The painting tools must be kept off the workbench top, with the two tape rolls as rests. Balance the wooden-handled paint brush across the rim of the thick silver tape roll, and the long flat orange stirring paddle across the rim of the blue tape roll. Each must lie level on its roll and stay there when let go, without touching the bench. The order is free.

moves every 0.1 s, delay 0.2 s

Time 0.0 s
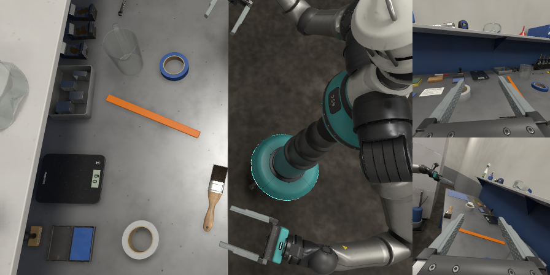C572 R507679399454508412415469542080e586709426 L509689256405507531530487595080e630702248

hold
R495502499500502499500
R487504496500506496500
R480507494500510493500
R476509493500513491500
R475509492500515490500
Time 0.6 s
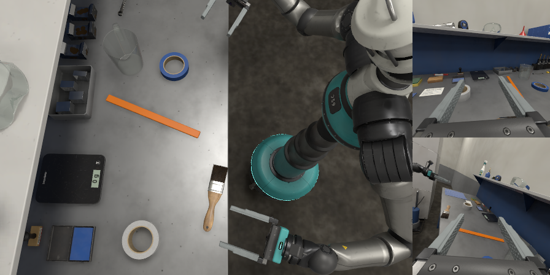C572 R502681397447511416417474549080e586710426 L509689256405507531530487595080e630702248

R475508493500515490500
R477508494500515490500
R479508494501515490500
R480508494501515490500e495500498
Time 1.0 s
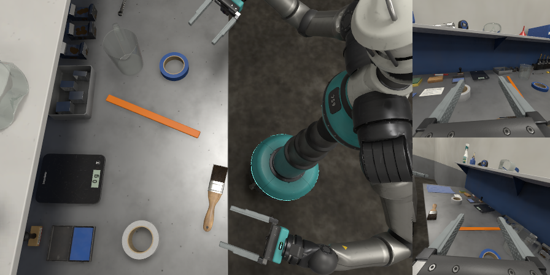C572 R491685394432520429427486566080e586710425 L509689256405507531530487595080e630702248

R481508494500515490500e491501496
R481509494500515490500
R482509494500516490500
R483508494500516490500
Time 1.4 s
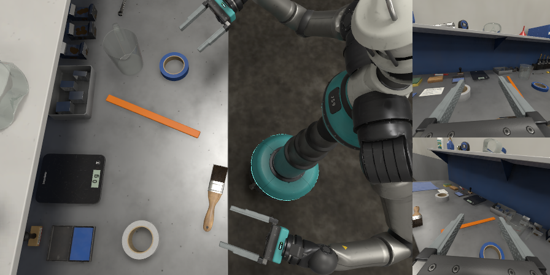C572 R482689392422533447442496581080e582710424 L509689256405507531530487595080e630702248

R484508494501515489500
R484509494501515489500
R484509495500515490500
R484509495500515490500
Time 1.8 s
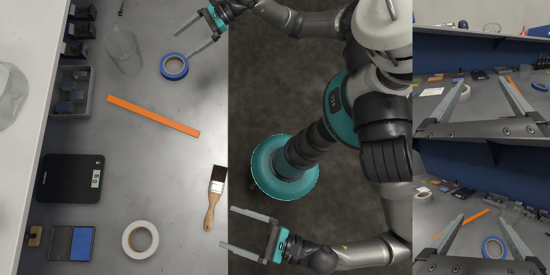C572 R475692389418546466463502593080e573709421 L509689256405507531530487595080e630702248

R485509494500516490500
R485509493501516489500
R485509492501515489500
R486510491500515490500e473486487
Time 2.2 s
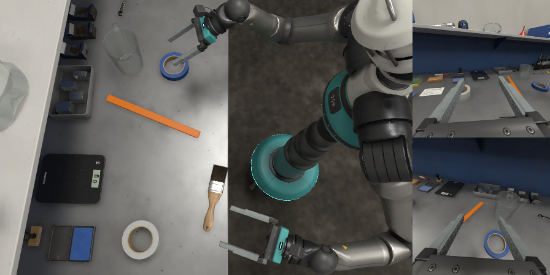C572 R468696386421559486487506599080e561707413 L509689256405507531530487595080e630702248

R487511490500515490476e474481494
R487511491501515490500e473477494
R486511489500515489500e472476490
R486512487500515489500e473475485
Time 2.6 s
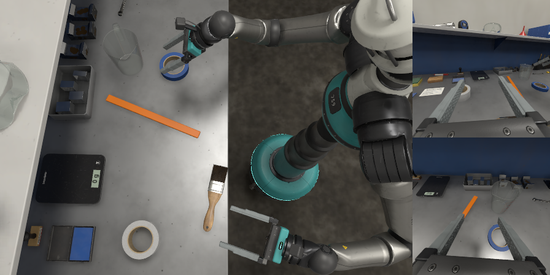C572 R462701382430571504511506599070e549699408 L509689256405507531530487595080e630702248

R487513485500515490500e474475481
R486515480500514491500e476474479
R484519473500511492500e478474476
R486523466500507495500e482478475
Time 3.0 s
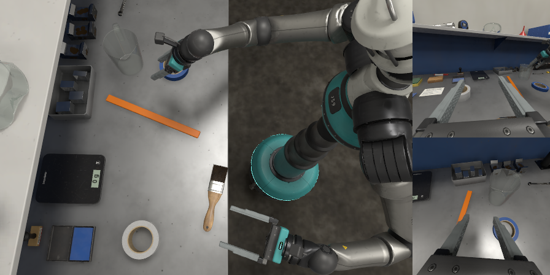C572 R456707375444581518533502594056e537688400 L509689256405507531530487595080e630702248

R490528461e488485477
R496534461e493492480
R502539464e497497484
R503538474e499500488
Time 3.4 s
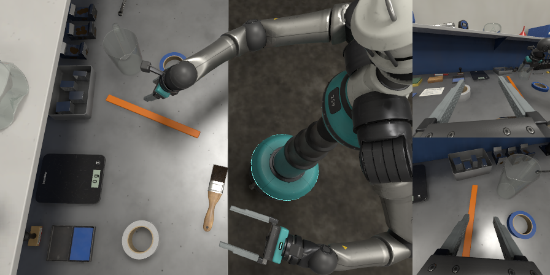C572 R451719359449583523540499592056e531681390 L509689256405507531530487595080e630702248

R501531486e500501492
R499522495e500500497
R498513499e499499499
R498506500e499497500
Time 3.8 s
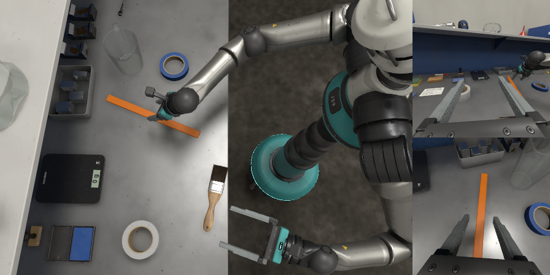C572 R452732352449583522539500592056e531681385 L509689256405507531530487595080e630702248

R499503500e499497501
Re499497501
hold
hold
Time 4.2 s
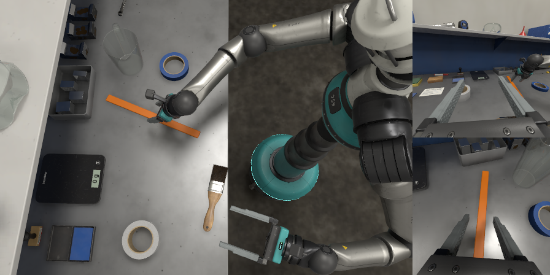C572 R451734351449583522539500592056e530680385 L509689256405507531530487595080e630702248

hold
R500506502
R499513504e498498500
R496519505500501500500
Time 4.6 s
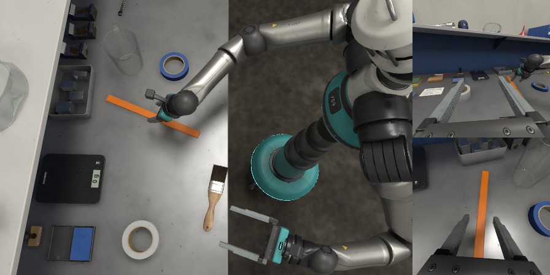C572 R451735352448583522539500592056e530680385 L509689256405507531530487595080e630702248

R492521506
R492523504
R493519503
R495513502
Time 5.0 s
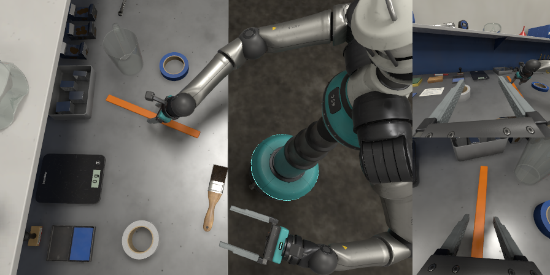C572 R448744354449583522540500592056e531681382 L509689256405507531530487595080e630702248

R497507501
R498503501
hold
hold
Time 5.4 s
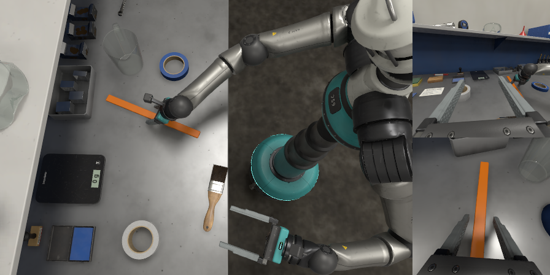C572 R447748355449583522540500592056e531682379 L509689256405507531530487595080e630702248

R500500499500500500460
R500500500500501500460
R500500500500500500460
R500499500500500500460
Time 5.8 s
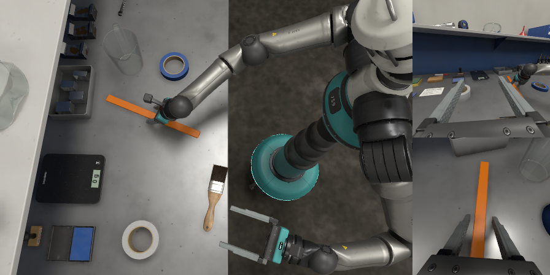C572 R447748355449583523540500592042e531682379 L509689256405507531530487595080e630702248

R500500500500500500467
R500500500
hold
hold
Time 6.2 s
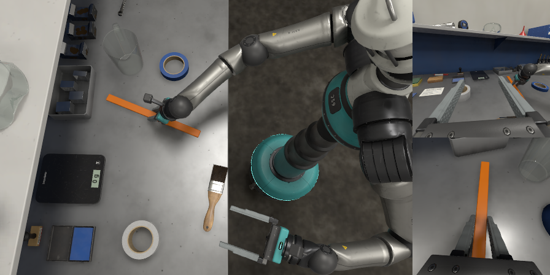C572 R447748355449583522540500592027e531682379 L509689256405507531530487595080e630702248

R500492501
R501484502500499500500
R503473508500493500500
R506468515500487499500
R507470520500483499500
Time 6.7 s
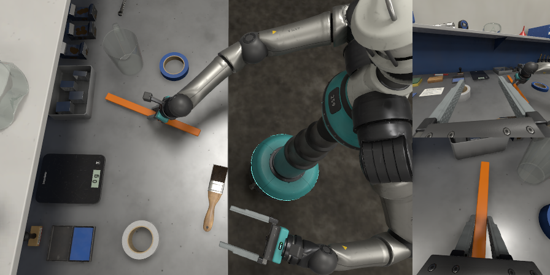C572 R447744355448583521538500592027e530680386 L509689256405507531530487595080e630702248

R508478522500481500500
R508485523500481500500
R508489524500481500500
R508492524500482500500
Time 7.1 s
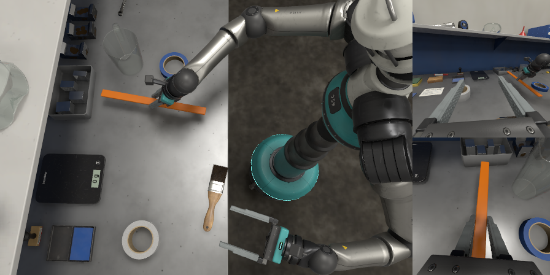C572 R450732364444583507513500599027e534676407 L509689256405507531530487595080e630702248

R509494523500482500500
R509496523500481499500
R509497524500481499500
R508498524500482500500
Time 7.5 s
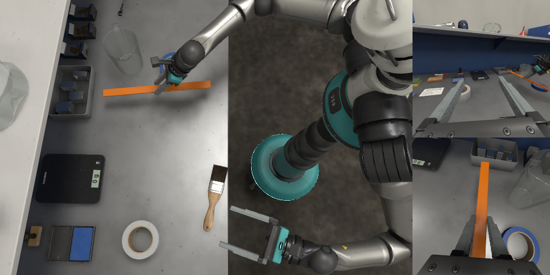C572 R454728374445583491484500599027e542673422 L509689256405507531530487595080e630702248

R509499524500482501500
R509500526500482500500
R510501527501481500500
R511504528501481500500
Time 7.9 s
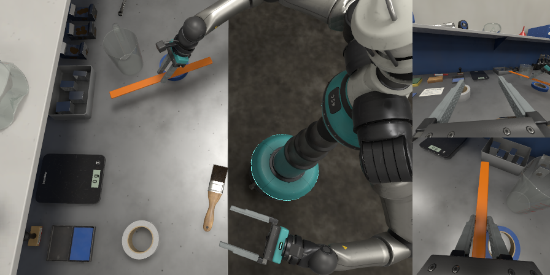C572 R458728385449583476457500590027e549671431 L509689256405507531530487595080e630702248

R511506529500482500500
R509508526500485500500
R507509520501489500500
R505508512501493500500
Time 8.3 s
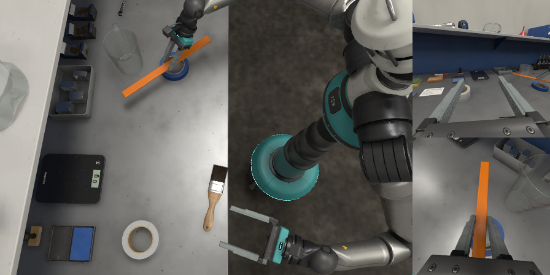C572 R462730397458583463434501575027e553672435 L509689256405507531530487595080e630702248

R503506506
R501503503501499500500
hold
R500500500500499500500
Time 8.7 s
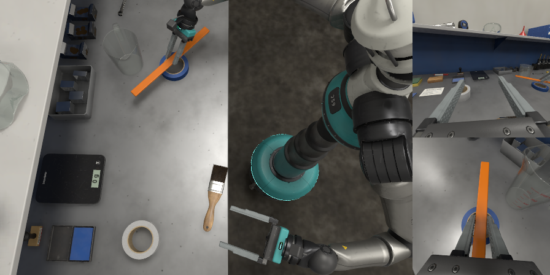C572 R464733402462583460428500569027e554673435 L509689256405507531530487595080e630702248

hold
hold
R500506500
R500513500
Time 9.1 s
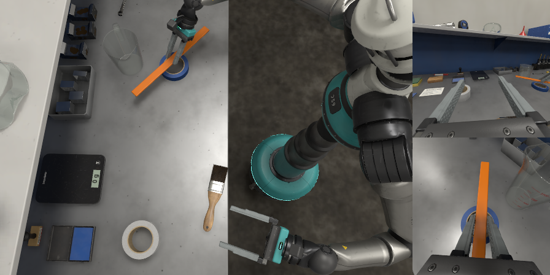C572 R464733402462583459427500569027e553673435 L509689256405507531530487595080e630702248

R499518500
R499519500500500501500
R500515500
R500509500
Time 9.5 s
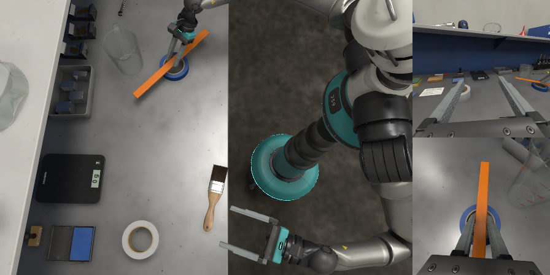C572 R464739402462583459427500568027e553676433 L509689256405507531530487595080e630702248

R500504501
hold
hold
R501504501500500499521
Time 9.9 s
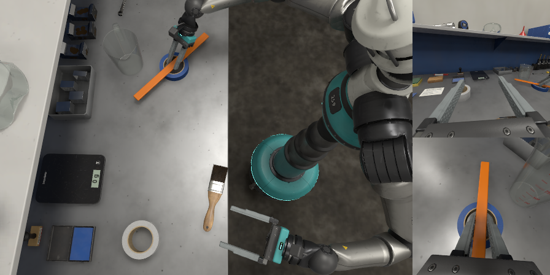C572 R464742402461582459427500568027e553677433 L509689256405507531530487595080e630702248

hold
hold
hold
hold
hold
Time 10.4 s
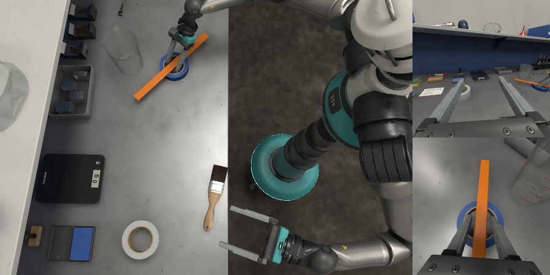C572 R464743402462583459427501568048e553677432 L509689256405507531530487595080e630702248

hold
hold
R499492500501500501500 L498505501501497497500
R499483499 L494511503502493494500e502496497
R501472501500500501500 L489517502503489492500e493510506
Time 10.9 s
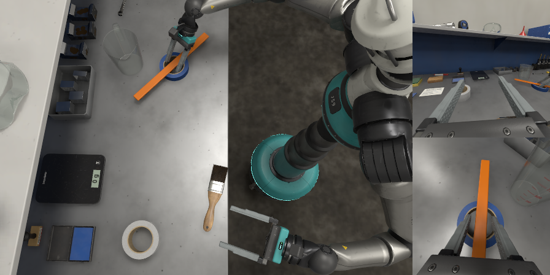C572 R464741402462583459427500568048e553677433 L509690256405509529528486595080e630701247

R503464503500500500532 L485521499504487491500e483526518
R508459509500500500500 L482523497505485490500e473534526
R514459514 L481523497505484489500e467534530
R516468516 L483520499504485489500e464530531
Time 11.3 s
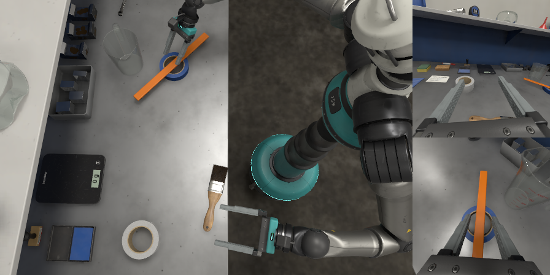C572 R466726404461583460427499569059e556670438 L502698256403520512508478597080e623710254

R515480515 L485517501504485489500e463524530
R509491509 L489512502503488491500
R503497503 L494507502502493495500
L497505501501495496500
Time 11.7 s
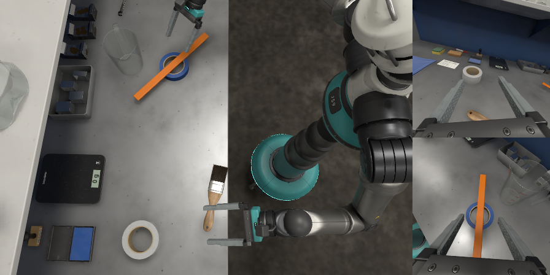C572 R472717410461583460427499569080e562666443 L496706257406535494484472595080e609721266

L497504502501495496500
L497501499501494497500e480510528
L497501497501494498500e466514563
L497504502501497497500e462509574
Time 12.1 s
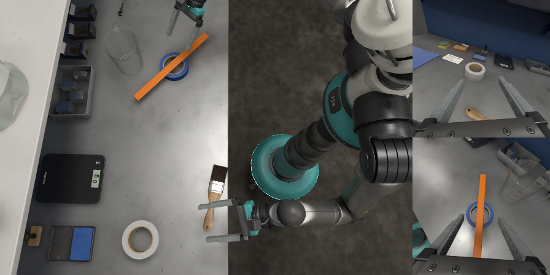C572 R472716410461583460427499568080e562666443 L494707257409540487474471592080e602724274

R500500501 L498505506e477502544
Le493500513
hold
hold
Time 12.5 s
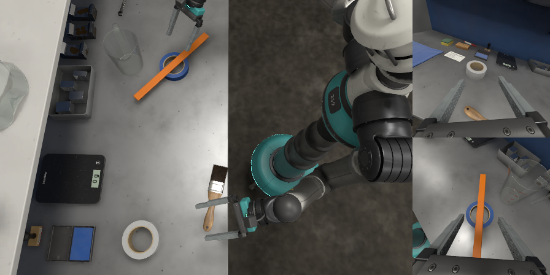C572 R472717410461583460427499568080e562666443 L494709258411542485471471591080e592726293

hold
hold
L501502501499504500500
L501504504498509499500
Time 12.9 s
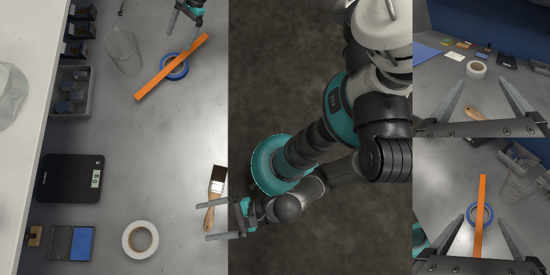C572 R472716410461583460427499568080e562666443 L494708258411542485471471591080e592726293

L501505506496513498500
L501506508494515498500
L501507509494516498500
L501507510494517498500
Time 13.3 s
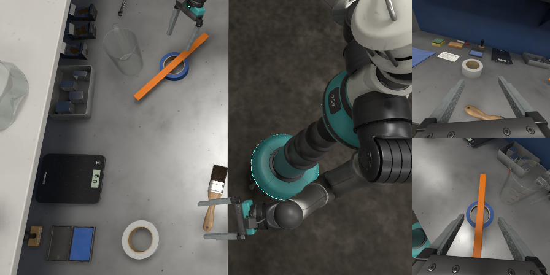C572 R472716410461583460427499568080e562666443 L494711261410544499488477597080e596726284

L501507509494518497500
L502507509495517497500
L502507509495517498500
L502507509494517498500
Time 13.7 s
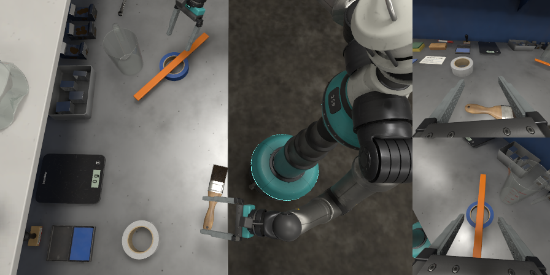C572 R472716410461583460427499568080e562666443 L495714265414548518512486598080e598724273

L502507508494517498500
L502507508494517498500e495493482
L502507509494517498500
L503507509494517497500
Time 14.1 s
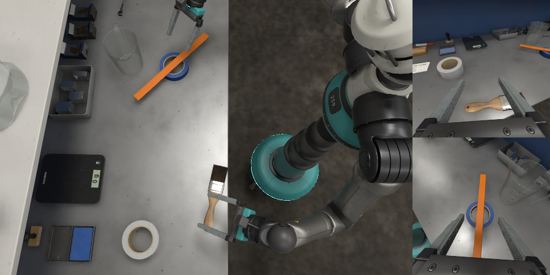C572 R472716410461583460427499568080e562666443 L495717269422553534537494593080e597721263

L503507508494517497500
L503507508495517498500
L503507508495517498500
L504507507494516498500
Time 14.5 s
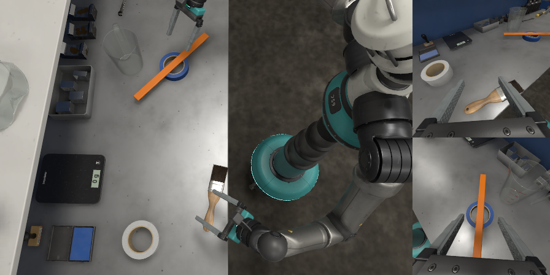C572 R472716410461583460427499568080e562666443 L497720272435559548560500580080e593717255

L504507507494516498500
L503507508494517498500e484491490
L503507507494517497500e483491491
L504508506494517497500e484490491
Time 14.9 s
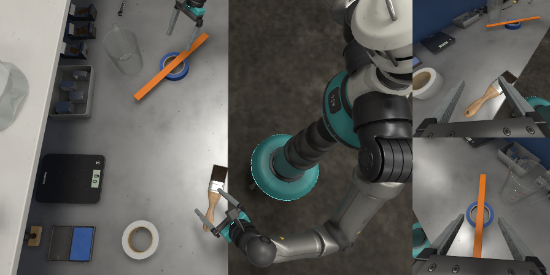C572 R472716410461583460427499568080e562666443 L498723276453566558580504560080e588713250

L504508506494517498500e484490492
L504508506494517498500e483491493
L504507506494517498500
L504507505494516498500
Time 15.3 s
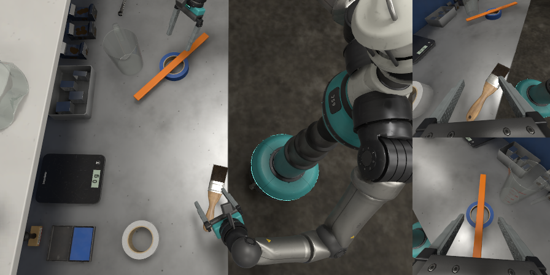C572 R472716410461583460427499568080e562666443 L500726279469572562592506539080e581709246

L504508504494516498500
L504508504494517497500e483487495
L503508504494517497500e483484492
L503508503494516498500e484484492
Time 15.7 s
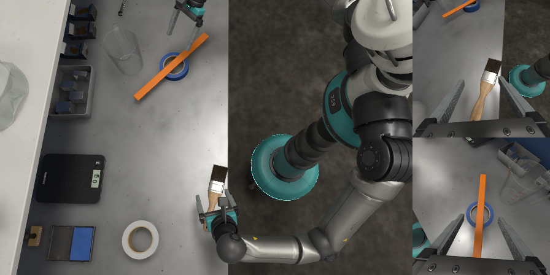C572 R472716410461583460427499568080e562666443 L502730281488579560599505514080e573704244

L504508502494517498500e484485494
L504508502495516498500e483486497
L503507502496513498500e487489499
L502505501497509499500e490492500
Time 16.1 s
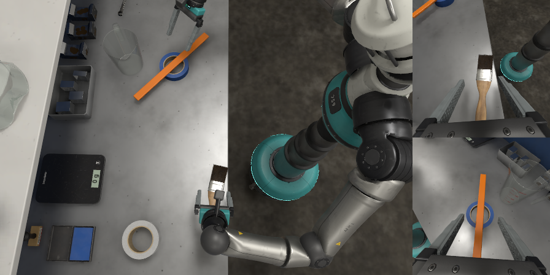C572 R472716410461583460427499568080e562666443 L503733282505584554599502488080e566697242

L501503500498506499500e494494499
L501502500499503500500
L500501500499501500500e499496497
Le499494496
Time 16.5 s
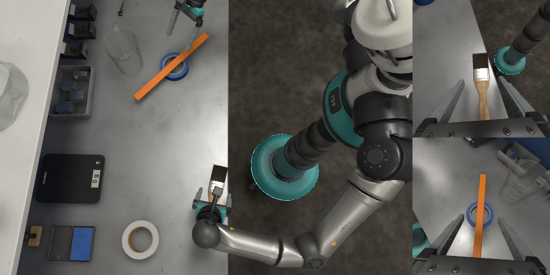C572 R472717410461583460427499568080e562666443 L504735282511586550598500478080e563695241

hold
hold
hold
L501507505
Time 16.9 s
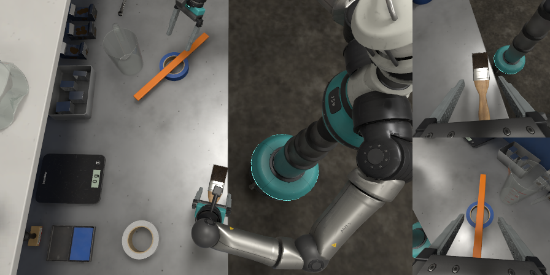C572 R472716410461583460427499568080e562666443 L504735282512586550598499478080e563693240

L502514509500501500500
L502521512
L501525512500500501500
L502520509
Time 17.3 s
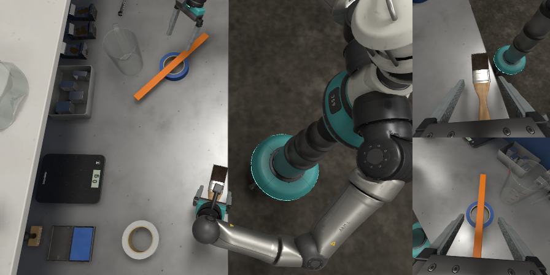C572 R472716410461583460427499568080e562666443 L504740286512586550597500477080e563695242

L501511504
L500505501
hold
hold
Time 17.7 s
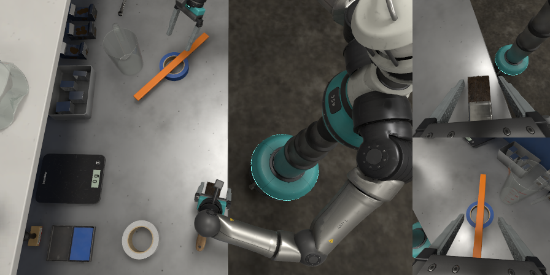C572 R472716410461583460427499568080e562666443 L505746288511586550597500477080e564698243

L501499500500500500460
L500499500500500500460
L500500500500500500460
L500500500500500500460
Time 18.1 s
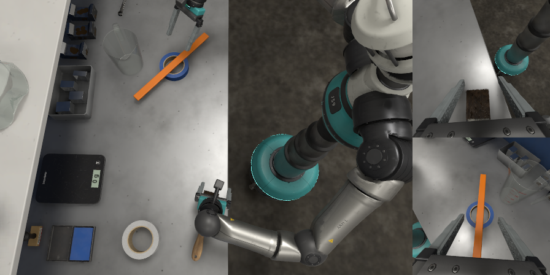C572 R472716410461583460427499568080e562666443 L505746288511586550597500477070e564698243

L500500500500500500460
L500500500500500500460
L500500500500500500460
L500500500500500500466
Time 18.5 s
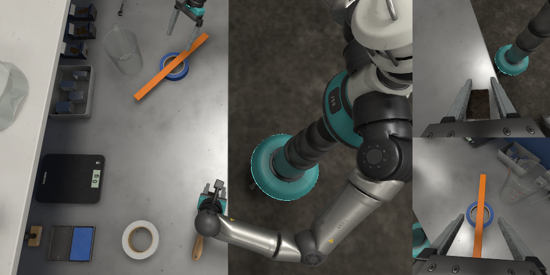C572 R472716410461583460427499568080e562666443 L505746288511586550597500477034e564698243

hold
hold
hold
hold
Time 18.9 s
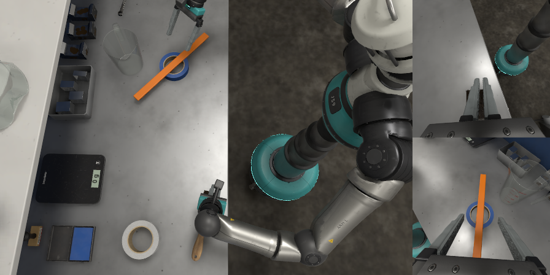C572 R472716410461583460427499568080e562666443 L505746288511586550597500477000e564698243

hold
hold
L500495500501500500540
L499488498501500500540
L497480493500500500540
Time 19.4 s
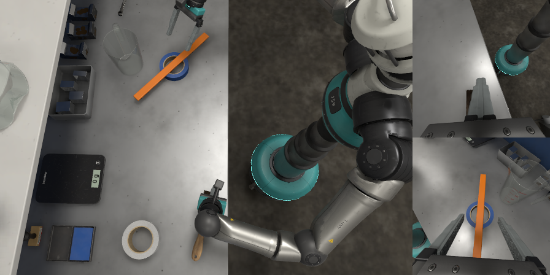C572 R472716410461583460427499568080e562666443 L505745288511585551597500477008e564698243

L496475487500501500540
L493477480501501499540
L491484474501500499540
L490490471501500500540
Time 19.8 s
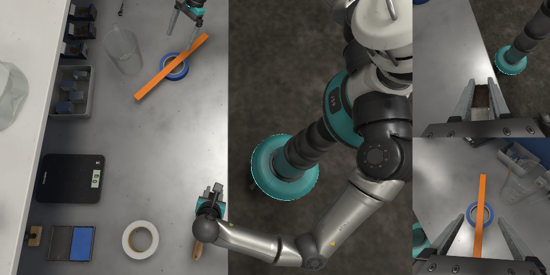C572 R472716410461583460427499568080e562666443 L503736282512585551597500477039e562693241

L489495469500500500532
L489499469500501500500
L489502470
L491503475
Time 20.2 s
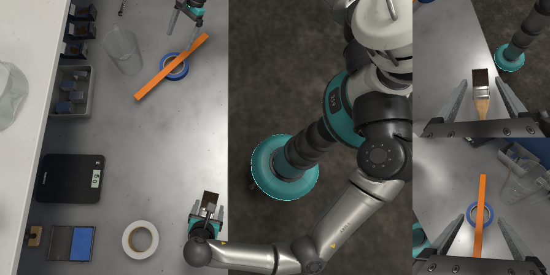C572 R472716410461583460427499568080e562666443 L498733269513585552597500476075e558688240

L493503482500500500500
L496502490
L498501494
L499501497
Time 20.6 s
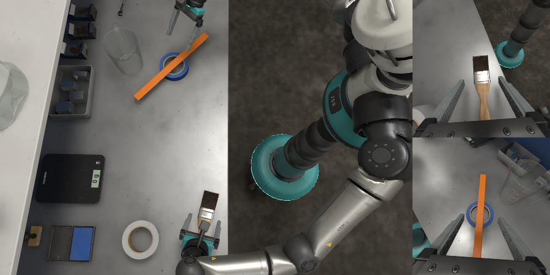C572 R472716410461583460427499568080e562666443 L495734261513584552597500476080e554685241

hold
hold
hold
L501508503
L502516507
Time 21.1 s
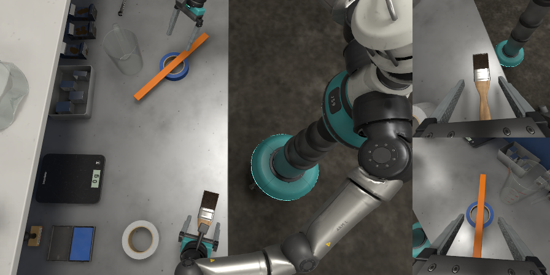C572 R472716410461583460427499568080e562666443 L495735260513584552597500476080e554685241

L503523510499500500500
L503526511
L503521509
L501512505
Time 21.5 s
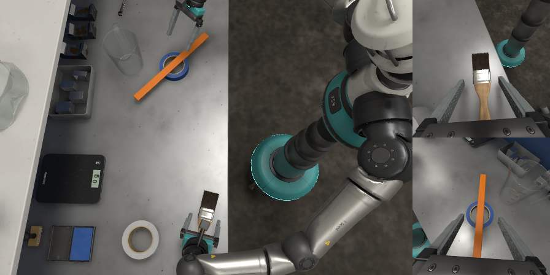C572 R472716410461583460427499568080e562666443 L496742263513585551597500476080e555689243

L500505502
hold
hold
L500500500500500500460
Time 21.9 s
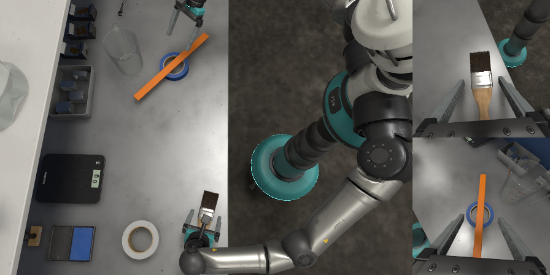C572 R472716410461583460427499568080e562666443 L496747266513585551597500476080e555690243

L500500500500500500460
L500500500500500500460
L500499500500500500460
L500499500500500500460
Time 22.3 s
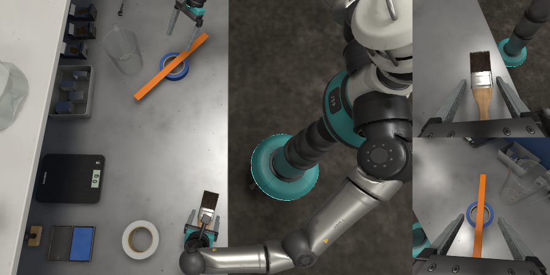C572 R472716410461583460427499568080e562666443 L496747266513585551597500476057e556690243

L500500500500500500490
L500500500500500500490
L500500500500500500490
hold
hold
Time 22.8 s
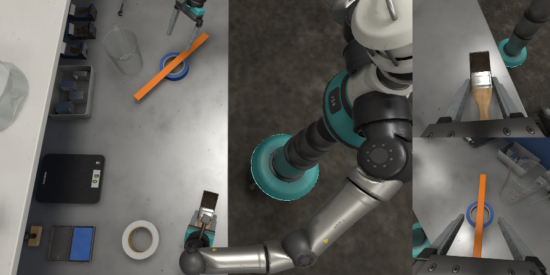C572 R472716410461583460427499568080e562666443 L496747266513585551597500476050e556690243

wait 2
L499492500e501501500
L498484499500499500500
L494476498500493500500
L489470498500486500500
L486472497500483500500
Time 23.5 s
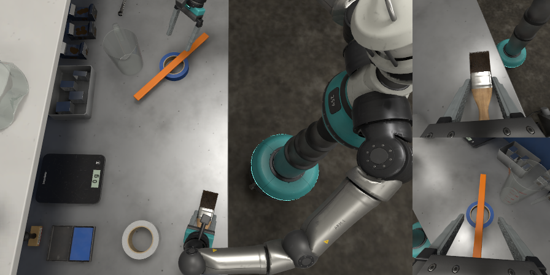C572 R472716410461583460427499568080e562666443 L495741265511585552598500480050e556689242

L483477496501482500500
L481482496501481500500
L480486495500481500500
L480488494500482501500
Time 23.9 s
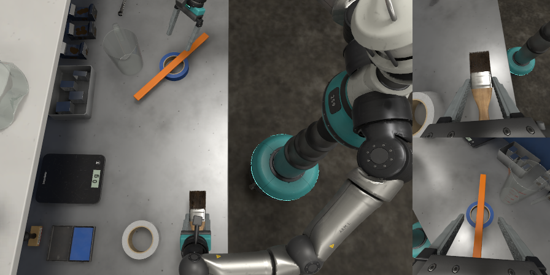C572 R472716410461583460427499568080e562666443 L488730264496585553600499508050e557687239

L479489494500482501500
L479491494500481500500
L480493494500481500500
L480494494500481500500
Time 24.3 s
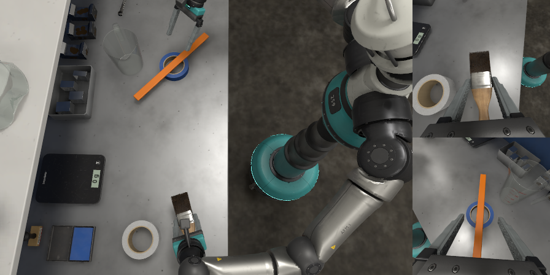C572 R472716410461583460427499568080e562666443 L479726261482585550594500535050e556685239

L480495493500481500500e497502504
L480496493500482501500
L480497493499482500500
L479497493500481500500
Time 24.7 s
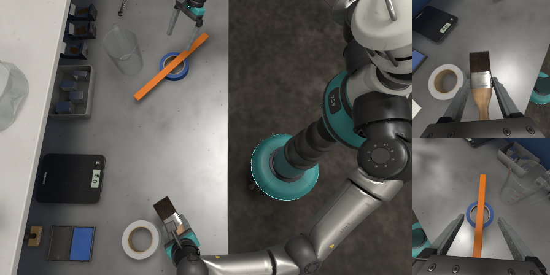C572 R472716410461583460427499568080e562666443 L470724258468585543580500560050e555686240

L479497493500481500500
L480498492500481500500
L479498492500482501500
L479499492499482501500
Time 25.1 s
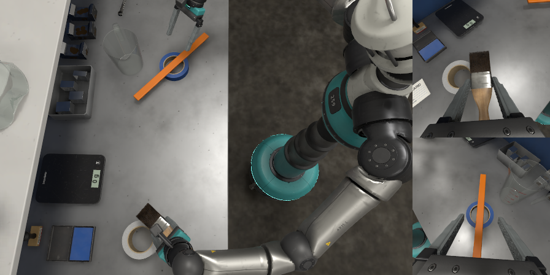C572 R472716410461583460427499568080e562666443 L461722255458585532559499580050e552685243

L479500492499481500500
L478501492500481500500
L477502491500481500500
L476504491500481500500
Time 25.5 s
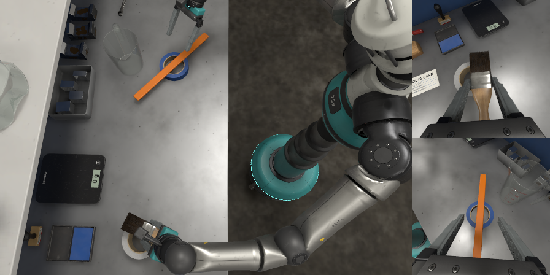C572 R472716410461583460427499568080e562666443 L451722251450585518535500594050e547684247

L475505491500482501500
L479507492500486501500
L485507493499489500500
L491506496499493500500
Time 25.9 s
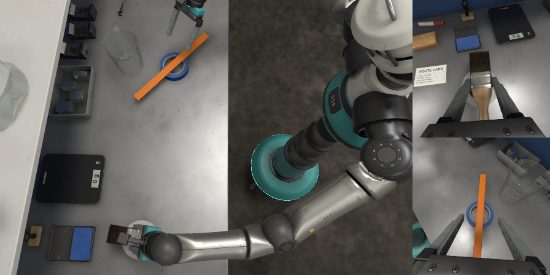C572 R472716410461583460427499568080e562666443 L441725248447585505510500600050e540680254

L495504498500496500500
L498502499
L499500499
hold
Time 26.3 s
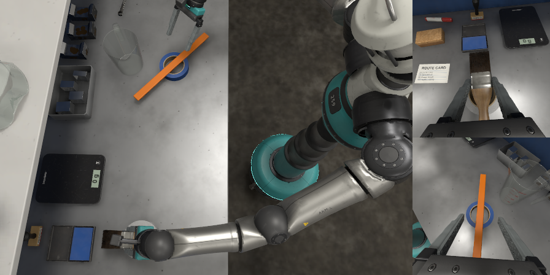C572 R472716410461583460427499568080e562666443 L438727246447585501502500600050e537678257

hold
L501506500
L501512500
L500517500
L500518501
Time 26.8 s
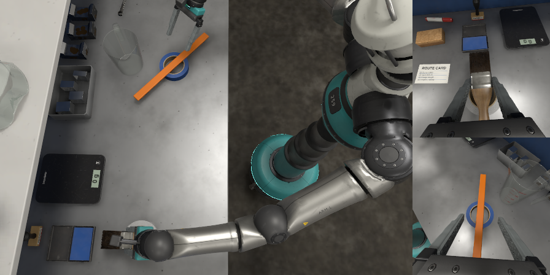C572 R472716410461583460427499568080e562666443 L439730246447585501502500600050e537679258

L500514501
L500509500
hold
L501503500
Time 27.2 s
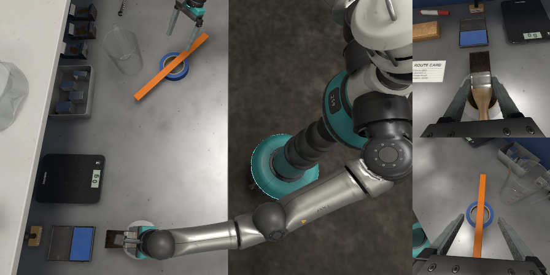C572 R472716410461583460427499568080e562666443 L438735246447585501502500600050e536680259

hold
hold
L501503500500499500522
hold
hold
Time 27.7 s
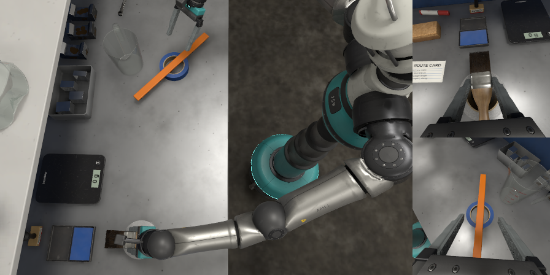C572 R472716410461583460427499568080e562666443 L439735246447585501502500600053e537680259

hold
hold
hold
L500498499
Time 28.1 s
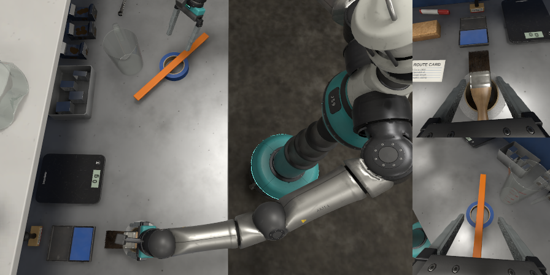C572 R472716410461583460427499568080e562666443 L439736247447585501502500600072e537681259

L500492499
L501480500
L503467501500501500500
L509460501500501499508e509499488
L517458500
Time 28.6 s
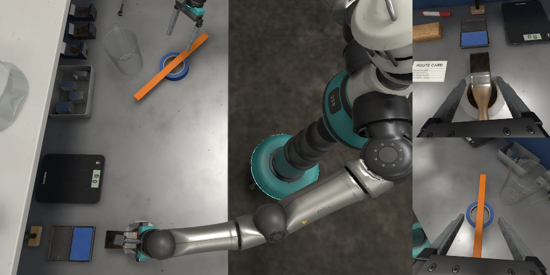C572 R472716410461583460427499568080e562666443 L439730246447585501502500600072e538680256

L523465499
L524475499
L518486501
L508495501
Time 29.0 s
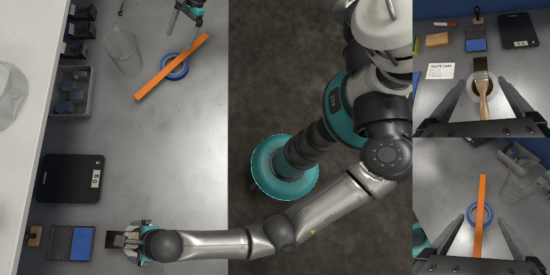C572 R472716410461583460427499568080e562666443 L448712246447585501502501600080e545681248

hold
hold
hold
hold
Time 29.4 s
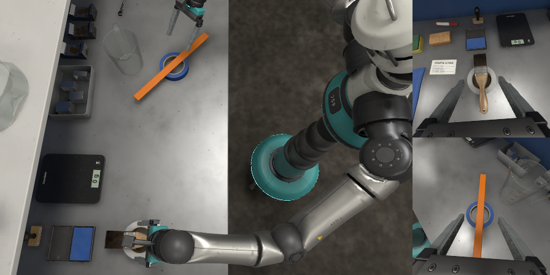C572 R472716410461583460427499568080e562666443 L450711246447585501502500600080e546681247

hold
hold
hold
hold
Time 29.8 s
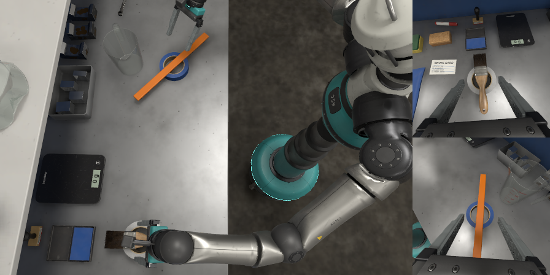C572 R472716410461583460427499568080e562666443 L450711246447585501502500600080e546681247

hold
hold
hold
hold
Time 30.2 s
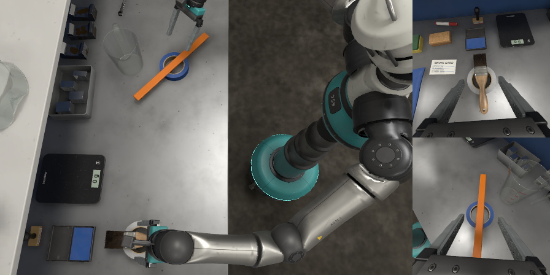C572 R472716410461583460427499568080e562666443 L450711246447585501502500600080e546681247

done
